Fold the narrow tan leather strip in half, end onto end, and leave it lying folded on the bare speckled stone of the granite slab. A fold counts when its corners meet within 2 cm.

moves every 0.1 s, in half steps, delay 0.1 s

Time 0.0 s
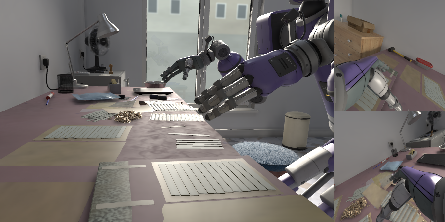C512 R504523516446562444429502570096t515488623i521606624m504606625r487607622e601541552 L522521368439563548562500579096t515512623i521394624m504394625r487393622e616549360

hold
Lm500502500
Li498500500m500519499r500511501
Li496500500m500544485r500542494
Li495500500m502556462r502564467
Lm502543456r503553448
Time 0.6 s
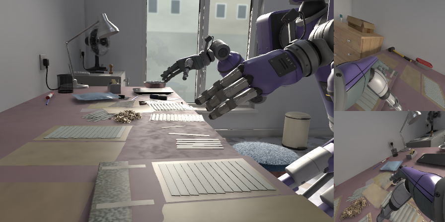C512 R504523516446562444429502570096t515488623i521606624m504606625r487607622e601541552 L522521368439563548562500579087t515512623i518395624m504426618r487420621e616549360

Li498500500m502519467r503526454
Lr501503475
Lm500501493r500500491
Li499501500m500500496r500499496
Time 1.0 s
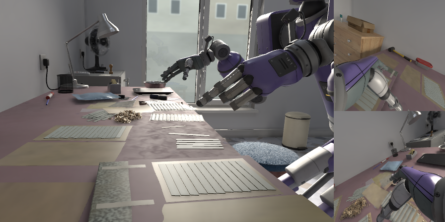C512 R504523516446562444429502570096t515488623i521606624m504606625r487607622e601541552 L522521368439563548562500579072t515512623i516395624m506456578r490460569e616549360

L495500506498502499500t500494501i499506501r500500498
L485500516495504496500t500489501i500511501
L474498531490506493500t500488501i500514501
L468498543487508490500t500487500i500513500
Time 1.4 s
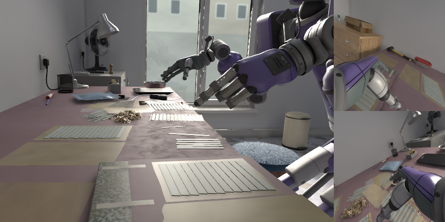C512 R504523516446562444429502570096t515488623i521606624m504606625r487607622e601541552 L519521371442566547564501577056t515502624i515406625m506456575r490460566e612547358

L468498553486510489500t500487500i500513500
L470500557484512488500t500487500i500512500
L474500558484512488500t500486500i500513500
L476500559486512489500t500488500i500512500
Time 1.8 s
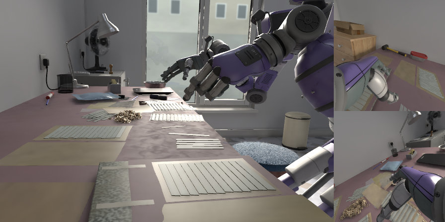C512 R504523516446563444429502570096t515488623i521606624m504606625r487607622e601541552 L513522383451576543570504571033t515487624i515422625m506456575r490460566e598543355

L477500560486512489500t500490500i500511500
L479502562486512489500t500492500i500505500
L482504561486510489500t500493500i500504500
L483504562486510489500t501494499i501509498m500500499r500500499
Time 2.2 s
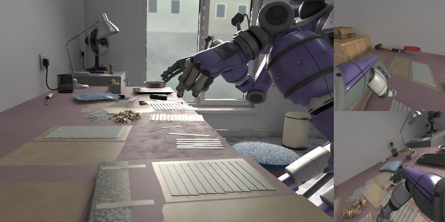C512 R504523516446563444429502570096t515488623i521606624m504606625r487607622e601541552 L509522395461584538576506565018t515476624i515431625m506456575r490460566e584539358

L485504564484512488500t500499500i500502500r500501500
L486504562484512488500t500496499i500504499r500500499
L487506560486512489500t501488497i501510497m500500498r500500498
L489508562486510489500t500498500i500501500m500500501r500499500
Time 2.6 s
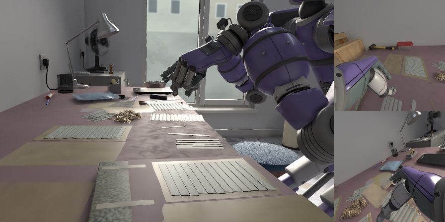C512 R504523516446563444429502570096t515488623i521606624m504606625r487607622e601541552 L506524408471591530581506558008t516470623i516437624m506456573r490460565e571536365

L488508563486512489500t500494499i500506499m500500498r500500499e450472527
L489508564486512489500t499507502i499492502m500500502r500500502e448452506
L490512563486512489500m500500501e448440499
L490514560486510489500r500500501e451440506
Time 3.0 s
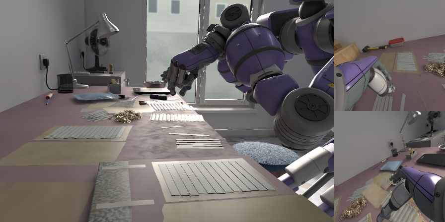C512 R504523516446563444429502570096t515488623i521606624m504606625r487607622e601541552 L505526422481596522586506550009t515471624i516436625m506456574r490460566e560527369

L492516561486510489500e454448518
L493518560486512489500e458458529
L493524560486512489500e464470538
L494528558487510488500e470480543
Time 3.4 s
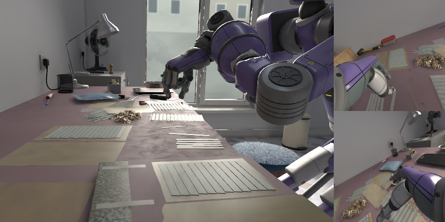C512 R504524516446563444429502570096t515488623i521606624m504606625r487607622e601541552 L503530434490599511590504543013t515473624i516434625m506456574r490460566e551518375

L496532552487510488500e476484539
L497534540489510492500e481482528
L497534528490508493500e485482516
L498528516492506494500e491486508
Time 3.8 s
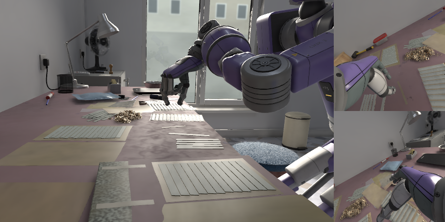C512 R504524516446563444429502570096t515488623i521606624m504606625r487607622e601541552 L503537442497600504593501537013t515473624i516434625m506456574r490460566e547515381

L498520509495504496500e495488504
L500512503498504499500e498488496
Le498492493
L498500499500500500500
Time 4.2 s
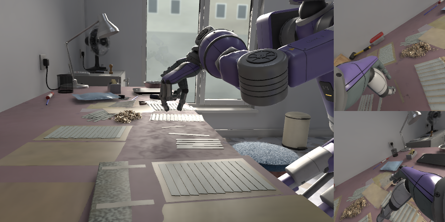C512 R504523516446562444429502570096t515488623i521606624m504606625r487607622e601540552 L503540443499600500594500534013t515473624i516434625m506456574r490460566e546512382

hold
L500500500
hold
L502510501e500496497
L504522501e500492493
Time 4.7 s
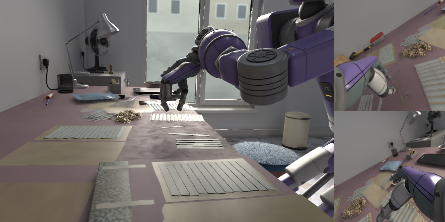C512 R504523516446562444429502570096t515488623i521606624m504606625r487607622e601541552 L503541443500600500594500535013t515473624i516434625m506456574r490460566e546511381

L504534501e503498492
L506540499500498500500e506510495
L503540500e507516498
L500530497
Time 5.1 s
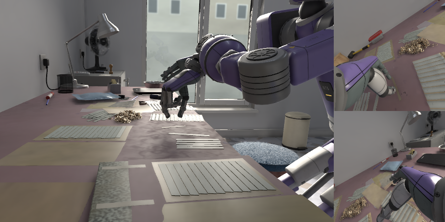C512 R504523516446562444429502570096t515488623i521606624m504606625r487607622e601541552 L503547443500600500594500535013t515473624i516434625m506456574r490460566e546512380

L498524496
L498520496
L498514499
hold
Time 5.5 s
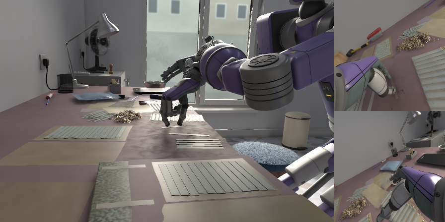C512 R504523516446562444429502570096t515488623i521606624m504606625r487607622e601541552 L503553443500600500593500535013t515473624i516434625m506456574r490460566e548514379

hold
L500508500t500496500i499501500
Lt500494500i499503500
hold
Lt501494500i501504501
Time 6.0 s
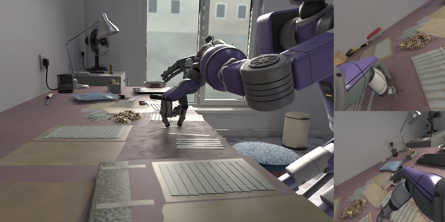C512 R504523516446562444429502570096t515488623i521606624m504606625r487607622e601541552 L503553443500600500594500535011t514472625i515435625m506456574r490460566e548514379

L500506497t501493499i501504500
Lt501493499i501505500
L500506500t500494500i500506500
L502504501t500496500
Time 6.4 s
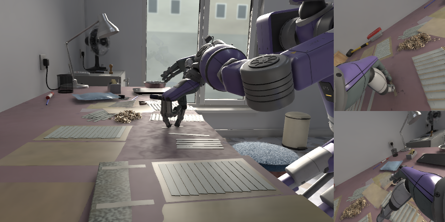C512 R504523516446562444429502570096t515488623i521606624m504606625r487607622e601541552 L503553443499600500593500536004t515466624i516439626m506456574r490460566e548514379

Lt500496500i500506500
L502504501500500500500t500495500i501507500
Lt500495500i501508499
Lt500495500i501508499
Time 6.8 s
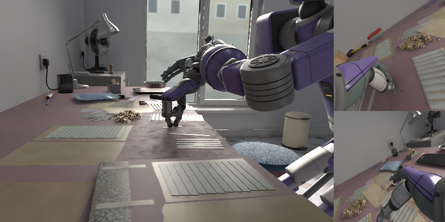C512 R504523516446562444429502570096t515488623i521606624m504606625r487607622e601541552 L503552443499600500593501536000t515461625i516445626m506456574r490460566e548514379

Lt500493500i501508498
hold
Lt500494498
L501504498t501486495i503516494m500500498r500500498
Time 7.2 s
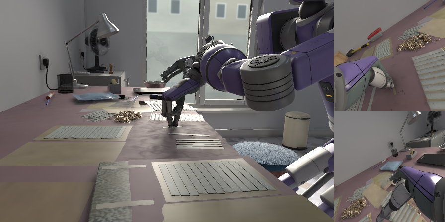C512 R504523516446562444429502570096t515488623i521606624m504606625r487607622e601541552 L503552443499600500593501536000t515460626i516446626m506456574r490460566e548514379

Lt502479492i504522491m500500497r500500497
Lt502477492i504523490
L502502501m500500497r500500497
Lm500500497r500500497
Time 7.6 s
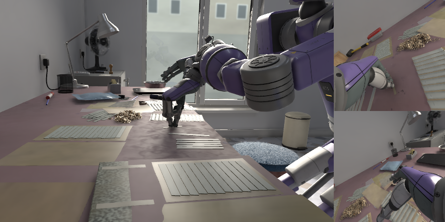C512 R504523516446562444429502570096t515488623i521606624m504606625r487607622e601541552 L503552443499600500593501536000t515459626i517446626m506456571r490460563e548514379

L500502500m500500497
Lm500500497r500500497
Lm500500497
Lm500500497r500499497
Lm500500497
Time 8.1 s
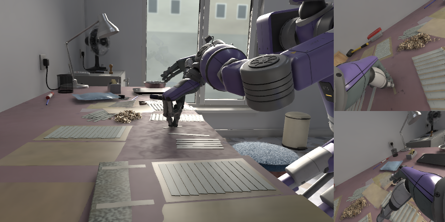C512 R504523516446562444429502570096t515488623i521606624m504606625r487607622e601541552 L503552443499600500593501536000t515459626i517446626m506456567r490460559e548514379

Lm500500497r500499498
Lm500499498r500499498
Lm500499498
Lr500499499
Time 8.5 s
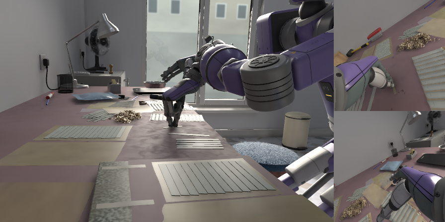C512 R504523516446562444429502570096t515488623i521606624m504606625r487607622e601541552 L503552443499600500593501536000t515459626i517446626m506455563r490458556e548514379

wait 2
L500502500499500502500
L502502501493500512500t501483493i503519492m500500501r500500501
L504502501489500524500t500498497i500504497m500501505r500501505
L506500502488500529500t500514499i499486500m500499508r500502508
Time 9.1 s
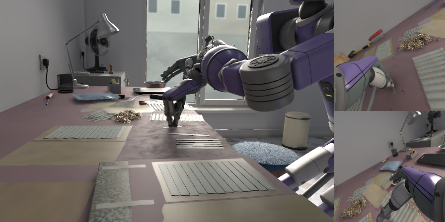C512 R504523516446562444429502570096t515488623i521606624m504606625r487607622e601541552 L503552443490599496593510535000t515460625i516446626m506455564r490458557e548515380

L506500502491500526500t500518499i499485499m500501510r500501507
L503500502495500516500t500520499i499481499r500501506
L502500501498500506500t500517499i499491499e497494500
Lt501514500i500497500
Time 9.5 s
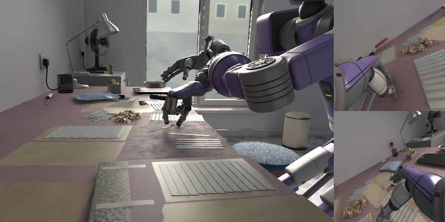C512 R504523516446562444429502570096t515488623i521606624m504606625r487607622e601541552 L503552443478597492591523535018t515475623i515428625m506456574r490460565e548515380

L500502500
L500500500t500508501
hold
Lt500505501
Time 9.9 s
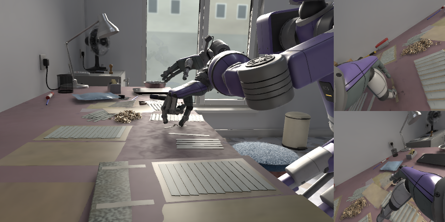C512 R504523516446562444429502570096t515488623i521606624m504606625r487607622e601541552 L503551443478597492591523535023t515481623i515429625m506457574r490460566e547514380

Lt500503501
Lt500502501
Lt500501501
Lt500501501
Lt500500501
L500504500500500497500t500500501
L497506498504500488500t500499501
L492508497510500477500t500499501
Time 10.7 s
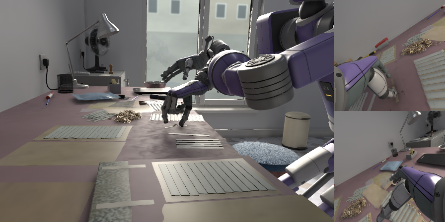C512 R504523516446562444429502570096t515488623i521606624m504606625r487607622e601541552 L503551443482598493592520535022t515480625i515429625m506457574r490460566e547514380

L491508496509500474500t500499501
L492508497508500479500t500498500
L495508496506500485500
L497508498504500488500t500497499
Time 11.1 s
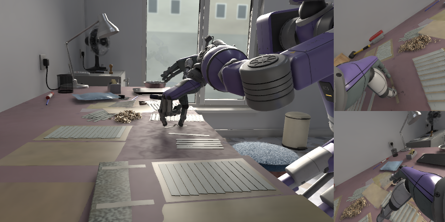C512 R504523516446562444429502570096t515488623i521606624m504606625r487607622e601541552 L502552442497600500593503536022t515479625i515429625m506457574r490460566e548514379

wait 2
Lt500497499
hold
Lt500496500i499502500
L498506499t500496500i499504500
Li500504500
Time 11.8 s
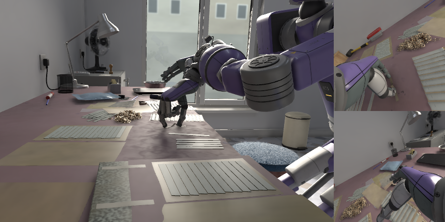C512 R504523516446562444429502570096t515488623i521606624m504606625r487607622e601541552 L502553443500600500593500536018t515476624i515430625m506457574r490460566e548514379

Lt500495500i500505500
Li500505500
Lt500495500i500505500
Lt500495500i500505500
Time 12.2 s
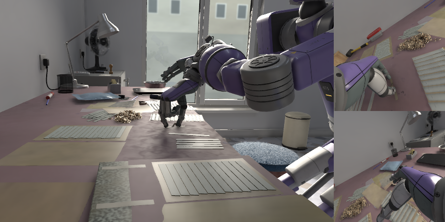C512 R504523516446562444429502570096t515488623i521606624m504606625r487607622e601541552 L502553442500600500593500536012t514473625i515435626m506457574r490460566e548514379

Lt501495500i501506500
L501506498t501495500i501506500
Lt501494500i501506500
L500504500t500494500i500506500
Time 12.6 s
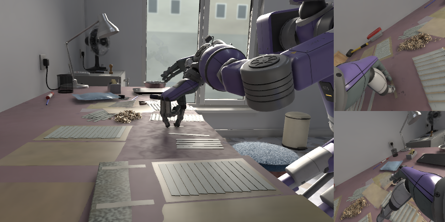C512 R504523516446562444429502570096t515488623i521606624m504606625r487607622e601541552 L502552442500600500593500536005t515469625i516440626m506457574r490460566e548514379

Lt500494500i501506500
L500504500t500493499i501507499
Lt500493499i501508499
Lt500493499
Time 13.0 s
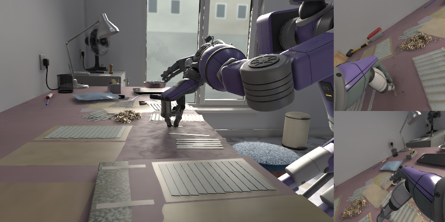C512 R504523516446562444429502570096t515488623i521606624m504606625r487607622e601541552 L502552442500600500593500536000t515464625i516446626m506457574r490460566e548514379

Lt500493499i501506498
Lt501498499i501504499
Lt501492498i501507498r500500499
L498500499t501488496i502512496m500500497r500500497
L500494500t501486496i502513496
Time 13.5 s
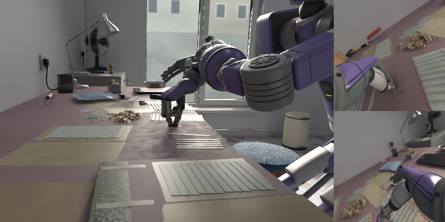C512 R504523516446562444429502570096t515488623i521606624m504606625r487607622e601541552 L502552442500600500593500536000t515463625i517448626m506456574r490460566e548514379

L500490500i502512496m500500497r500500497
L500484500m500500497r500500497
L500478500m500500497
L500470497500498500500m500500497r500500497e493480500
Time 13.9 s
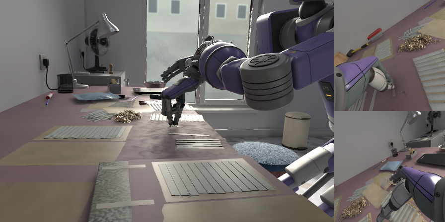C512 R504523516446562444429502570096t515488623i521606624m504606625r487607622e601541552 L502550442500600500593500536000t515463625i517449626m506456570r490460561e547513379

L498464489499494502500t501487496i502511496m500500497r500500497e490474497
L494462475495488504500m500500497e489464492
L489464454491482506500m500500497r500499497e490450480
L485466434490478507500m500500497e494436468
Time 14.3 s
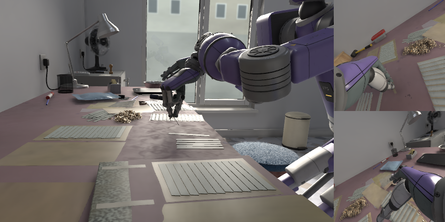C512 R504523516446562444429502570096t515488623i521606624m504606625r487607622e601541552 L501542439498600498591503541000t515462625i517448626m506456566r490460558e545505377

L481472418490474507500m500499498e500430457
L478476409488472506500m500499498r500499499e504426458
L478482403487470508500r500498499e508422459
L477486400486468509500e511426466
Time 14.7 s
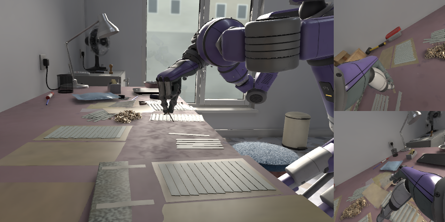C512 R504523516446562444429502570096t515488623i521606624m504606625r487607622e601541552 L497537421494599489581512557000t515462625i517448626m506455563r490458556e546490368

L479490402488470509500e513432472
L477492400488470509500e515440474
L477494400487470508500e514466478
L478496403486470509500e513490480
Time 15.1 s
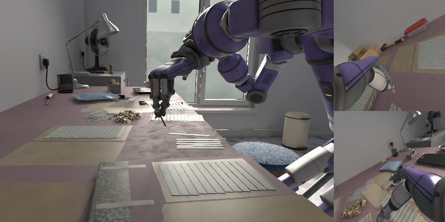C512 R504524516446563444429502570096t515488623i521606624m504606625r487607622e601541552 L492535399491597478565522572000t514462625i517448626m506455563r490457556e549479362

L476498402486470509500e513500480
L476502402487470508500e509506484
L476502399486470509500e508502489
L476502402487470510500
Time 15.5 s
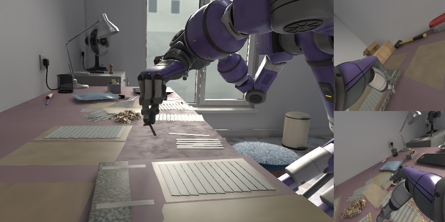C512 R504523516446562444429502570096t515488623i521606624m504606625r487607622e601541552 L487535378491594467546533582000t514462625i517448626m506455563r490457556e551479359

L476506405487470510500
L476510402486470509500
L474508401486470509500
L476510405488472509500e492516511
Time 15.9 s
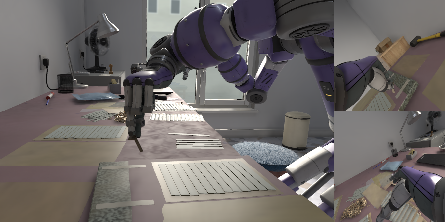C512 R504523516446562444429502570096t515488623i521606624m504606625r487607622e601541552 L483535359493590457527543586000t514462625i517448626m506455563r490457556e551481358

L480512417488476509500e488516516
L482512431490480507500e488520519
L487512448491484506500e487520520
L491508466495490504500
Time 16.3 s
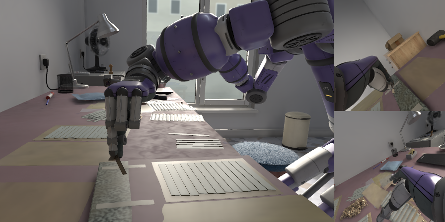C512 R504523516446562444429502570096t515488623i521606624m504606625r487607622e601541552 L478538339498586449507551586000t514462625i517448626m506455563r490457556e549486363

L495506484498494503500
hold
L500500500
hold
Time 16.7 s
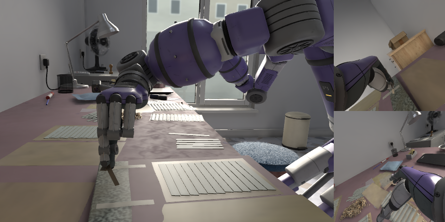C512 R504523516446562444429502570096t515488623i521606624m504606625r487607622e601541552 L477539336498585447503553585000t514462625i517448626m506455563r490457556e548487364

L500502500
L500512507
L500524510
L500526513
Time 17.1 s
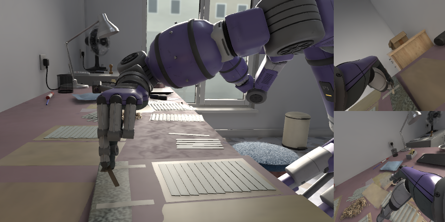C512 R504523516446562444429502570096t515488623i521606624m504606625r487607622e601541552 L477540337498585447503553585000t514462625i517448626m506455563r490457556e548489364

L500524513
L501518516
L501516516
L500512513
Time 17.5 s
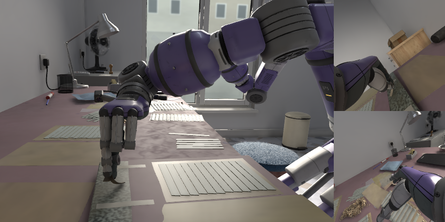C512 R504523516446562444429502570096t515488623i521606624m504606625r487607622e601541552 L477545339498585447503553585000t514462625i517448626m506455563r490457556e547492366

L500508510
hold
hold
hold
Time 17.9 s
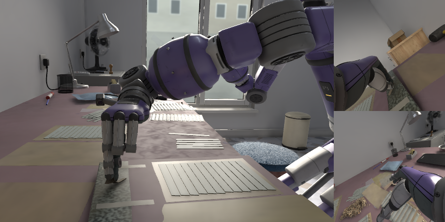C512 R504523516446562444429502570096t515488623i521606624m504606625r487607622e601541552 L477546341498585447503553585000t514462625i517448626m506455563r490457556e547492367

L499500502516500499500t502490497i501509497m500500501r500500501
L500500503531500498500t502499498i500499499m500501505r500502504
L500500503541500498500t501508499i498488500m500499507r500504507
L500500503541500498500t501511500i498485500m500501510r500502507
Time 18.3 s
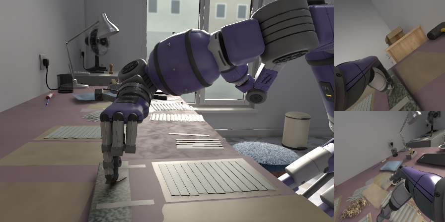C512 R504523516446562444429502570096t515488623i521606624m504606625r487607622e601541552 L477547342499592460503540592000t514463625i517449626m506456566r490458558e549490363

L500500500538500499500t501511500i498484499r500501506e514482475
L500500500536500499500t500506500i499491499m500501504r500500504
L500500503530502500500t500503500i499497500m500500501
L500500503520502500500
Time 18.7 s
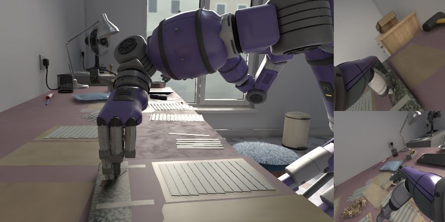C512 R504523516446562444429502570096t515488623i521606624m504606625r487607622e601541552 L477547343499599486503514599013t515473624i515433625m506457574r490460565e551488358

L500500503510500500500
hold
L499498502t500499500
L499492502496500499500
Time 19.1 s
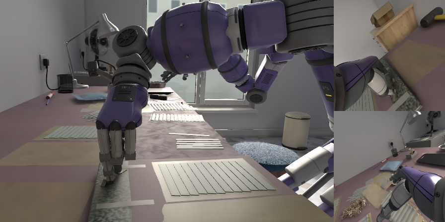C512 R504523516446562444429502570096t515488623i521606624m504606625r487607622e601541552 L478547344499600493504507600014t515474624i515433626m506456574r490460566e552487358

L500484503484500501500
L500476503474500501500
L501462506470500500500
L500446510469500502500
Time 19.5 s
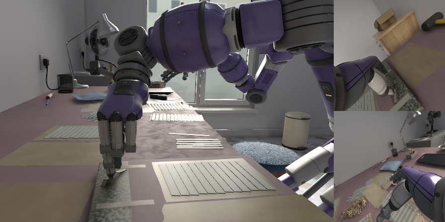C512 R504523516446562444429502570096t515488623i521606624m504606625r487607622e601541552 L478543344499598481504519598013t515473624i515433626m506456574r490460566e551486360

L500436510469500502500
L501442508474500501500e489474514
L500454507483500500500e494476511
L500468507488500499500e496484509
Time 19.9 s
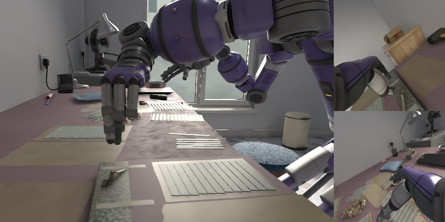C512 R504524516446562444429502570096t515488623i521606624m504606625r487607622e601541552 L478530345498592461504539592013t515473624i515433626m506456574r490460566e549481362

L500482503
hold
hold
hold
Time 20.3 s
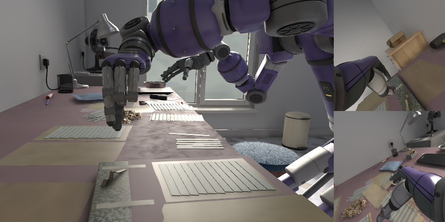C512 R504523516446562444429502570096t515488623i521606624m504606625r487607622e601541552 L478527346498591458504542591013t515473624i515433626m506456574r490460566e549480363

L500508500508506499500
L500516497518514496500
L502522494526518495500
L501524496529522494500
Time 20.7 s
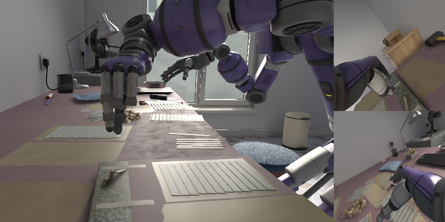C512 R504523516446562444429502570096t515488623i521606624m504606625r487607622e601541552 L478530346498595469512532594013t515473624i515433626m506456574r490460566e552480358

L501526496531524496500
L501526496531524496500
L501522496526520495500
L500520497524518495500
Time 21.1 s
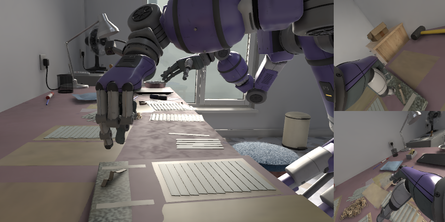C512 R504523516446562444429502570096t515488623i521606624m504606625r487607622e601541552 L478536346498599490529511595013t515473624i515433626m506456574r490460566e557481351

L500514497518514496500
L500510497512508497500
L500506500506504499500
L500504500503502500500
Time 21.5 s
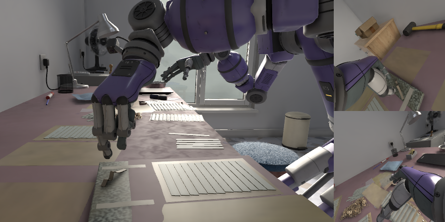C512 R504523516446562444429502570096t515488623i521606624m504606625r487607622e601541552 L478538346500600499535501593013t515473624i515433626m506456574r490460566e559482348

hold
hold
hold
L500516503500502500500t500502500i500499500
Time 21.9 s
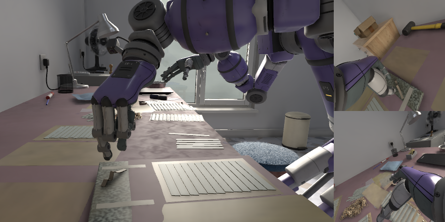C512 R504523516446562444429502570096t515488623i521606624m504606625r487607622e601541552 L478538346500600500536500593013t515473624i515433626m506456574r490460566e560482348

L500532507e495508504
L500536507e494508505
L498528506
L500518503
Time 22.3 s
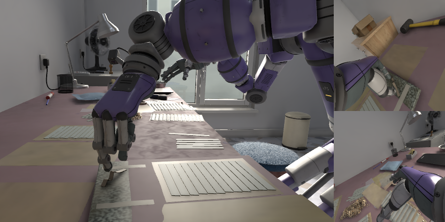C512 R504523516446562444429502570096t515488623i521606624m504606625r487607622e601541552 L478544347500600500537500593016t515475624i515432626m506456574r490460566e559484349

L500510503
hold
hold
hold
L500504500
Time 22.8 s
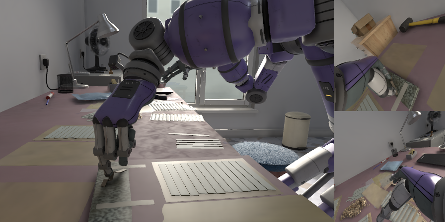C512 R504523516446562444429502570096t515488623i521606624m504606625r487607622e601541552 L478546347500600500537500593016t515475624i515432626m506456574r490460566e559485349

L498508499
L497510500
L499510502
L500510500
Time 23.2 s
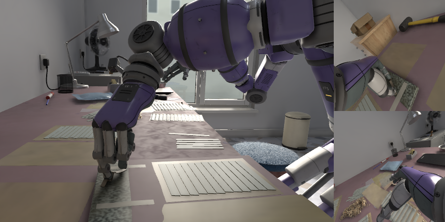C512 R504523516446562444429502570096t515488623i521606624m504606625r487607622e601541552 L477548347500600500537500593016t515475624i515432626m506456574r490460566e558486350

L501510498
hold
hold
L500496500
L500488500500502500500
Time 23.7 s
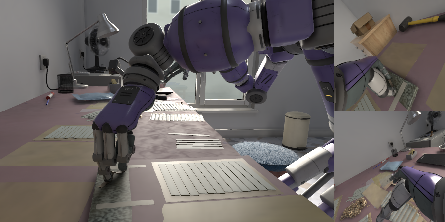C512 R504523516446562444429502570096t515488623i521606624m504606625r487607622e601541552 L477548347500600500537500593016t515475624i515432625m506456574r490460566e558486350

L500486497500504500500
L501490496500504500500
L500502497500504500500
L501510498
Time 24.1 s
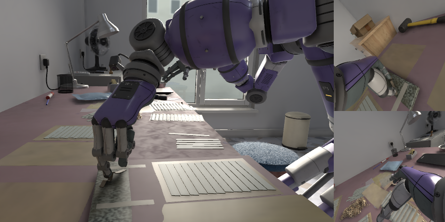C512 R504523516446562444429502570096t515488623i521606624m504606625r487607622e601541552 L477546347500600500539500592016t515475624i515432626m506456574r490460566e559485349

L501516498
L500514500
L499510502
hold
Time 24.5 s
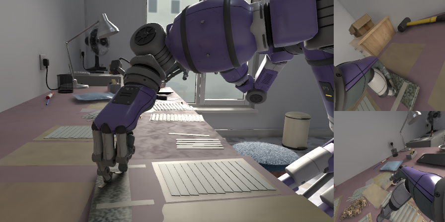C512 R504523516446562444429502570096t515488623i521606624m504606625r487607622e601541552 L477548347500600500540501592016t515475624i515432625m506456574r490460566e559486349

hold
Lt501495500i501505500
L500510500
Lt500495500i500506500
L502508501t500495500i500505500
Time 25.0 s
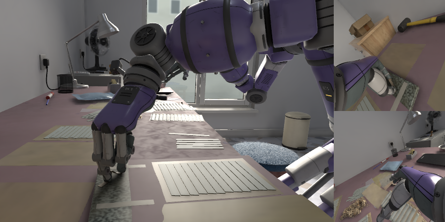C512 R504523516446562444429502570096t515488623i521606624m504606625r487607622e601541552 L477548347499600499540501592010t515471624i516436626m506456574r490460566e559486349

Li500505500
Lt500496500i500506500
Lt500496500i501506500
L502506501t500495500i501506500
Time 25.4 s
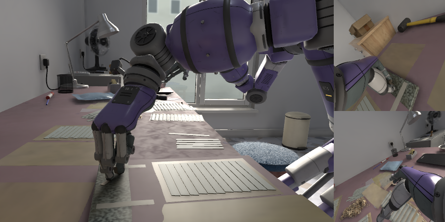C512 R504523516446562444429502570096t515488623i521606624m504606625r487607622e601541552 L477548347499600499540501592002t515467624i516442626m506456574r490460566e559486349

Lt500495500i501506500
L500504500t500495500i501506500
Lt500495500i501506499
Lt500495500i501507498
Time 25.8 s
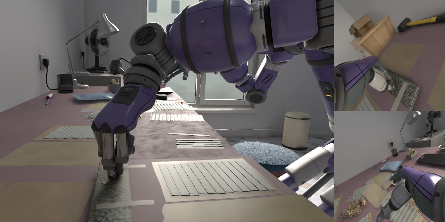C512 R504523516446562444429502570096t515488623i521606624m504606625r487607622e601541552 L477548347500600500540501592000t515462625i517447626m506456574r490460566e559486349

Lt500497499i500503499
Lt501492497i501509497
Lt501487495i502514495m500500497r500500497
L502500501
L502496501m500500497r500500497
L500490500t501488496i502511496m500500497r500500497
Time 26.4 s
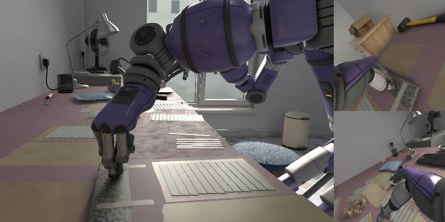C512 R504523516446562444429502570096t515488623i521606624m504606625r487607622e601541552 L477548347500600500540500592000t515463625i517449625m506456571r490460563e559486349

L500484500500498500500m500500497r500500497
L500482500507494500500m500500497
L500486497516488499500m500500497r500500497
L499490494522482497500t501487497m500500497
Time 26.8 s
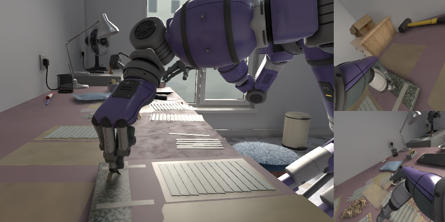C512 R504523516446562444429502570096t515488623i521606624m504606625r487607622e601541552 L477545347500600503537497593000t515463625i517450625m506456568r490460560e559485348

L498492496528480496500m500500497r500499498
L500492497531478496500m500499498e494494508
L500494497530478497500m500499498r500498499e491494508
L500492497530478497500
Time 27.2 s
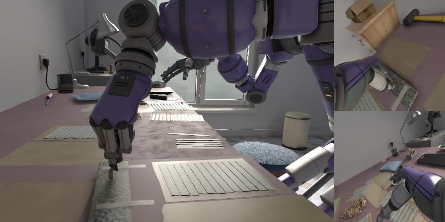C512 R504523516446562444429502570096t515488623i521606624m504606625r487607622e601541552 L477543347500597523522477595000t515463626i517450625m506456565r490459558e558484350

L500494497530478497500
L500494497530478497500
L498496499528478496500
L499498502529478494500m500500501
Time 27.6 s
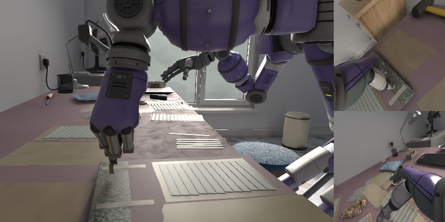C512 R504523516446562444429502570096t515488623i521606624m504606625r487607622e601541552 L477541347497590544506456590000t515463626i517450625m506455564r490458557e556485353

L499498502528478496500
L499500502527480498500
L497502500521482498500
L499504502516488499500
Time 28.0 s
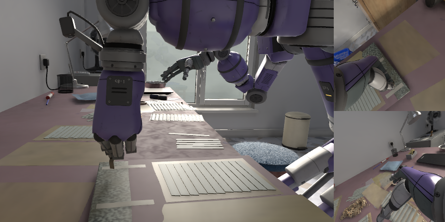C512 R504523516446562444429502570096t515488623i521606624m504606625r487607622e601541552 L477541348491579560492439579000t514464626i517450625m506455565r490458557e552486357

L500502500511492498500
L500502500
hold
hold
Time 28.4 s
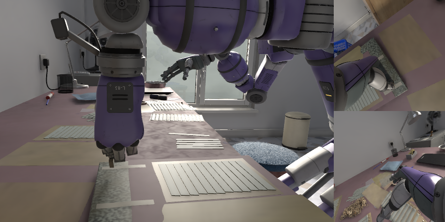C512 R504523516446562444429502570096t515488623i521606624m504606625r487607622e601541552 L476541349489575565487434574000t514464626i517450625m506455565r490458557e551487359

hold
L501506496501496498500
L502514494501492496500t501486496
L502518491499490494500
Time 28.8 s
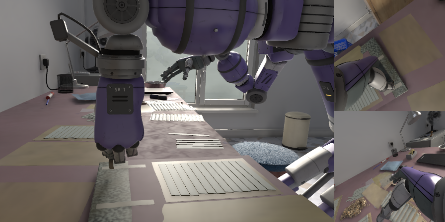C512 R504523516446562444429502570096t515488623i521606624m504606625r487607622e601541552 L476542348488575565485434574000t514464626i517450625m506455565r490458557e550487360

L502516487495490494500
L504512485488490493500
L505508484479488492500
L506506479474486491500
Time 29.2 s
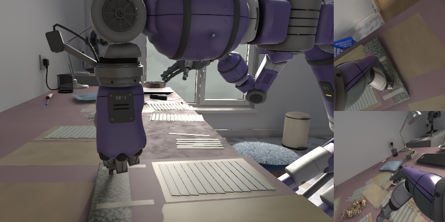C512 R504523516446562444429502570096t515488623i521606624m504606625r487607622e601541552 L477545344487581557475442577000t514464626i517450625m506455565r490458557e548488363

L504504481472486491500
L502502484469492492500
L502502484468498493500
L502500487465500494500
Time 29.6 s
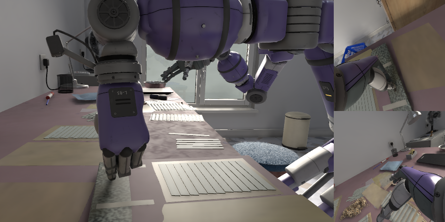C512 R504523516446562444429502570096t515488623i521606624m504606625r487607622e601541552 L478546340489592537467461586000t514464626i517450625m506455565r490458557e548487363

L503498490465500494500
L501498496465500494500
L500498500466500495500e494494508
L499500502480500497500
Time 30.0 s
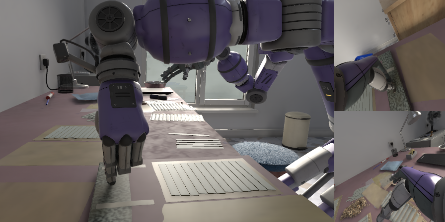C512 R504523516446562444429502570096t515488623i521606624m504606625r487607622e601541552 L478546337493599513466486593000t514464626i517450625m506455565r490458557e548487363

hold
hold
L501500498
L500500500498500499500
L500502503491500498500
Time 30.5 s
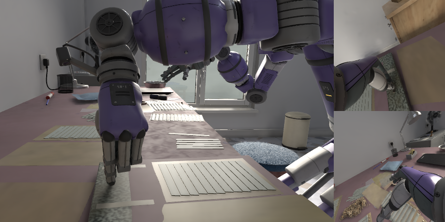C512 R504523516446562444429502570096t515488623i521606624m504606625r487607622e601541552 L478546337493599509466489593000t514464626i517450625m506455565r490458557e548487364

L500504507482500497500
L500504510478500496500
L499504512481500496500
L497502510487500498500
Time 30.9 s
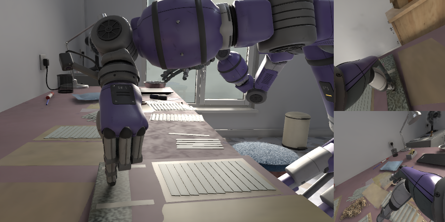C512 R504523516446562444429502570096t515488623i521606624m504606625r487607622e601541552 L478547338496600497466501594000t514464626i517450625m506455565r490458557e546488367

L498502509493500500500
L500504507
L499504504
hold
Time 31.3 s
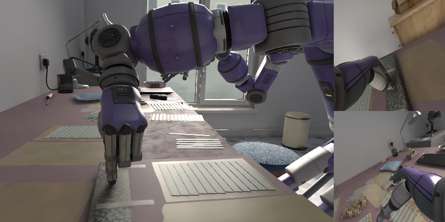C512 R504523516446562444429502570096t515488623i521606624m504606625r487607622e601541552 L478547340496600492466506594000t514464626i517450625m506455565r490458557e546488368

hold
hold
L500502500497500498500t501489496i501508497r500500501
L499502502494500498500t501497498i500498500m500501504r500501504
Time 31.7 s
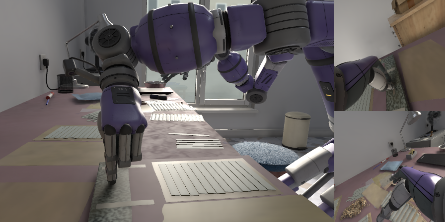C512 R504523516446562444429502570096t515488623i521606624m504606625r487607622e601541552 L478547340497600492466507594000t514464626i517450625m506455565r490458557e545488369

L500502500493500500500t501506499i498486501m500502508r500501505
L501502498493500500500t501509499i498482501r500501506
L502502497491500498500t501511499i498482499m500500506r500501505
L502502497492500497500t500510499i499491499m500500502r500501504
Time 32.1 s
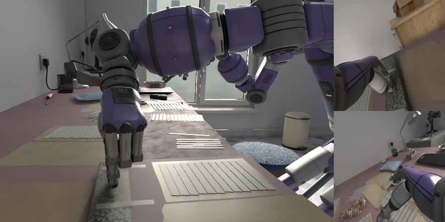C512 R504523516446562444429502570096t515488623i521606624m504606625r487607622e601541552 L478547340497599486466512593009t515470624i515435626m506457573r490459564e545489369

L502500497494500498500t501508500i500498500m500499502
L501500496493500500500t500506500
L502500494493500500500i500501500
L501500496
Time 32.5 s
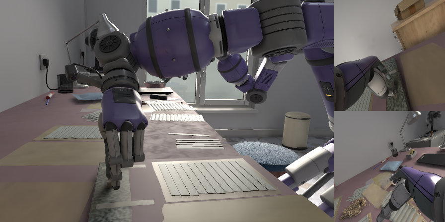C512 R504523516446562444429502570096t515488623i521606624m504606625r487607622e601541552 L479547339498598481466517593017t515477623i515433626m506456574r490460566e545489370

L502498497496500499500t500501501
L501494498494500498500t500500501
L500490500t500499501
L499488502496500499500t500497500
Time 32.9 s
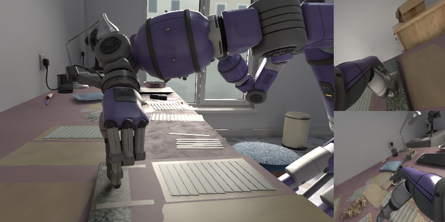C512 R504523516446562444429502570096t515488623i521606624m504606625r487607622e601541552 L479546338499598479466520592018t515477624i515433625m506456574r490460566e545489370

L499484502493502500500t500497500
L499480502490504497500t500497500
L498474503489506494500
L497468508486508492500
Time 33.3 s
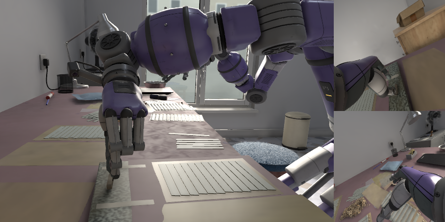C512 R504523516446562444429502570096t515488623i521606624m504606625r487607622e601541552 L479542338500596472469526591014t515474624i515433625m506456574r490460566e544487370

L495460516484508491500
L494456525483508490500
L490454540480508490500e486478535
L488458553480508490500
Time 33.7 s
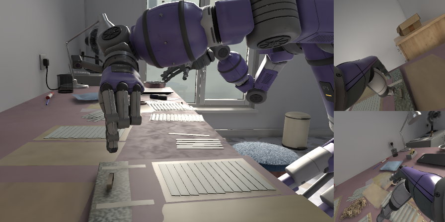C512 R504523516446562444429502570096t515488623i521606624m504606625r487607622e601541552 L477533343505592460477540589014t515474624i515433625m506456574r490460566e543484375

L485462566483508490500
L486472569487508490500
L490482557490506493500
L493490540494502495500
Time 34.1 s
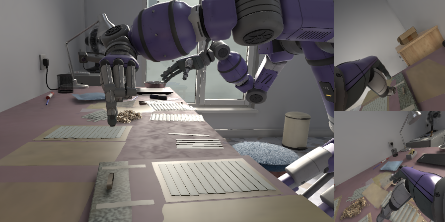C512 R504523516446562444429502570096t515488623i521606624m504606625r487607622e601541552 L475526356508587451485550585014t515474624i515433625m506456574r490460566e539482385

L496496519
L498500506
hold
hold
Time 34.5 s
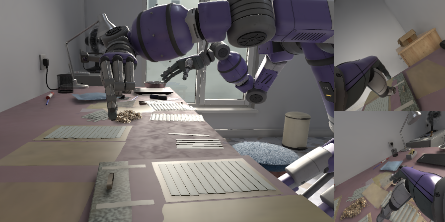C512 R504523516446562444429502570096t515488623i521606624m504606625r487607622e601541552 L474526359509586450485551585014t515474624i515433625m506456574r490460566e539483389

hold
hold
hold
hold
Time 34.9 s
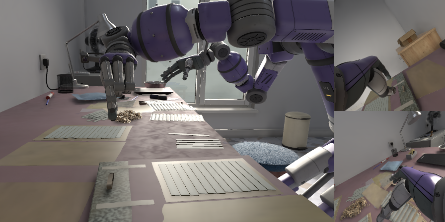C512 R504523516446562444429502570096t515488623i521606624m504606625r487607622e601541552 L474526358509586450485551585014t515474624i515433625m506456574r490460566e539483389

hold
hold
hold
hold
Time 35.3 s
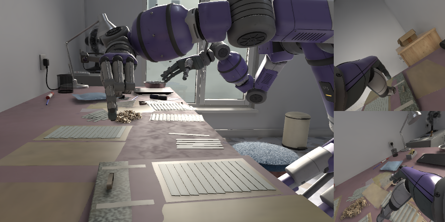C512 R504523516446562444429502570096t515488623i521606624m504606625r487607622e601541552 L474526359509586450485551585014t515474624i515433625m506456574r490460566e539483388

done
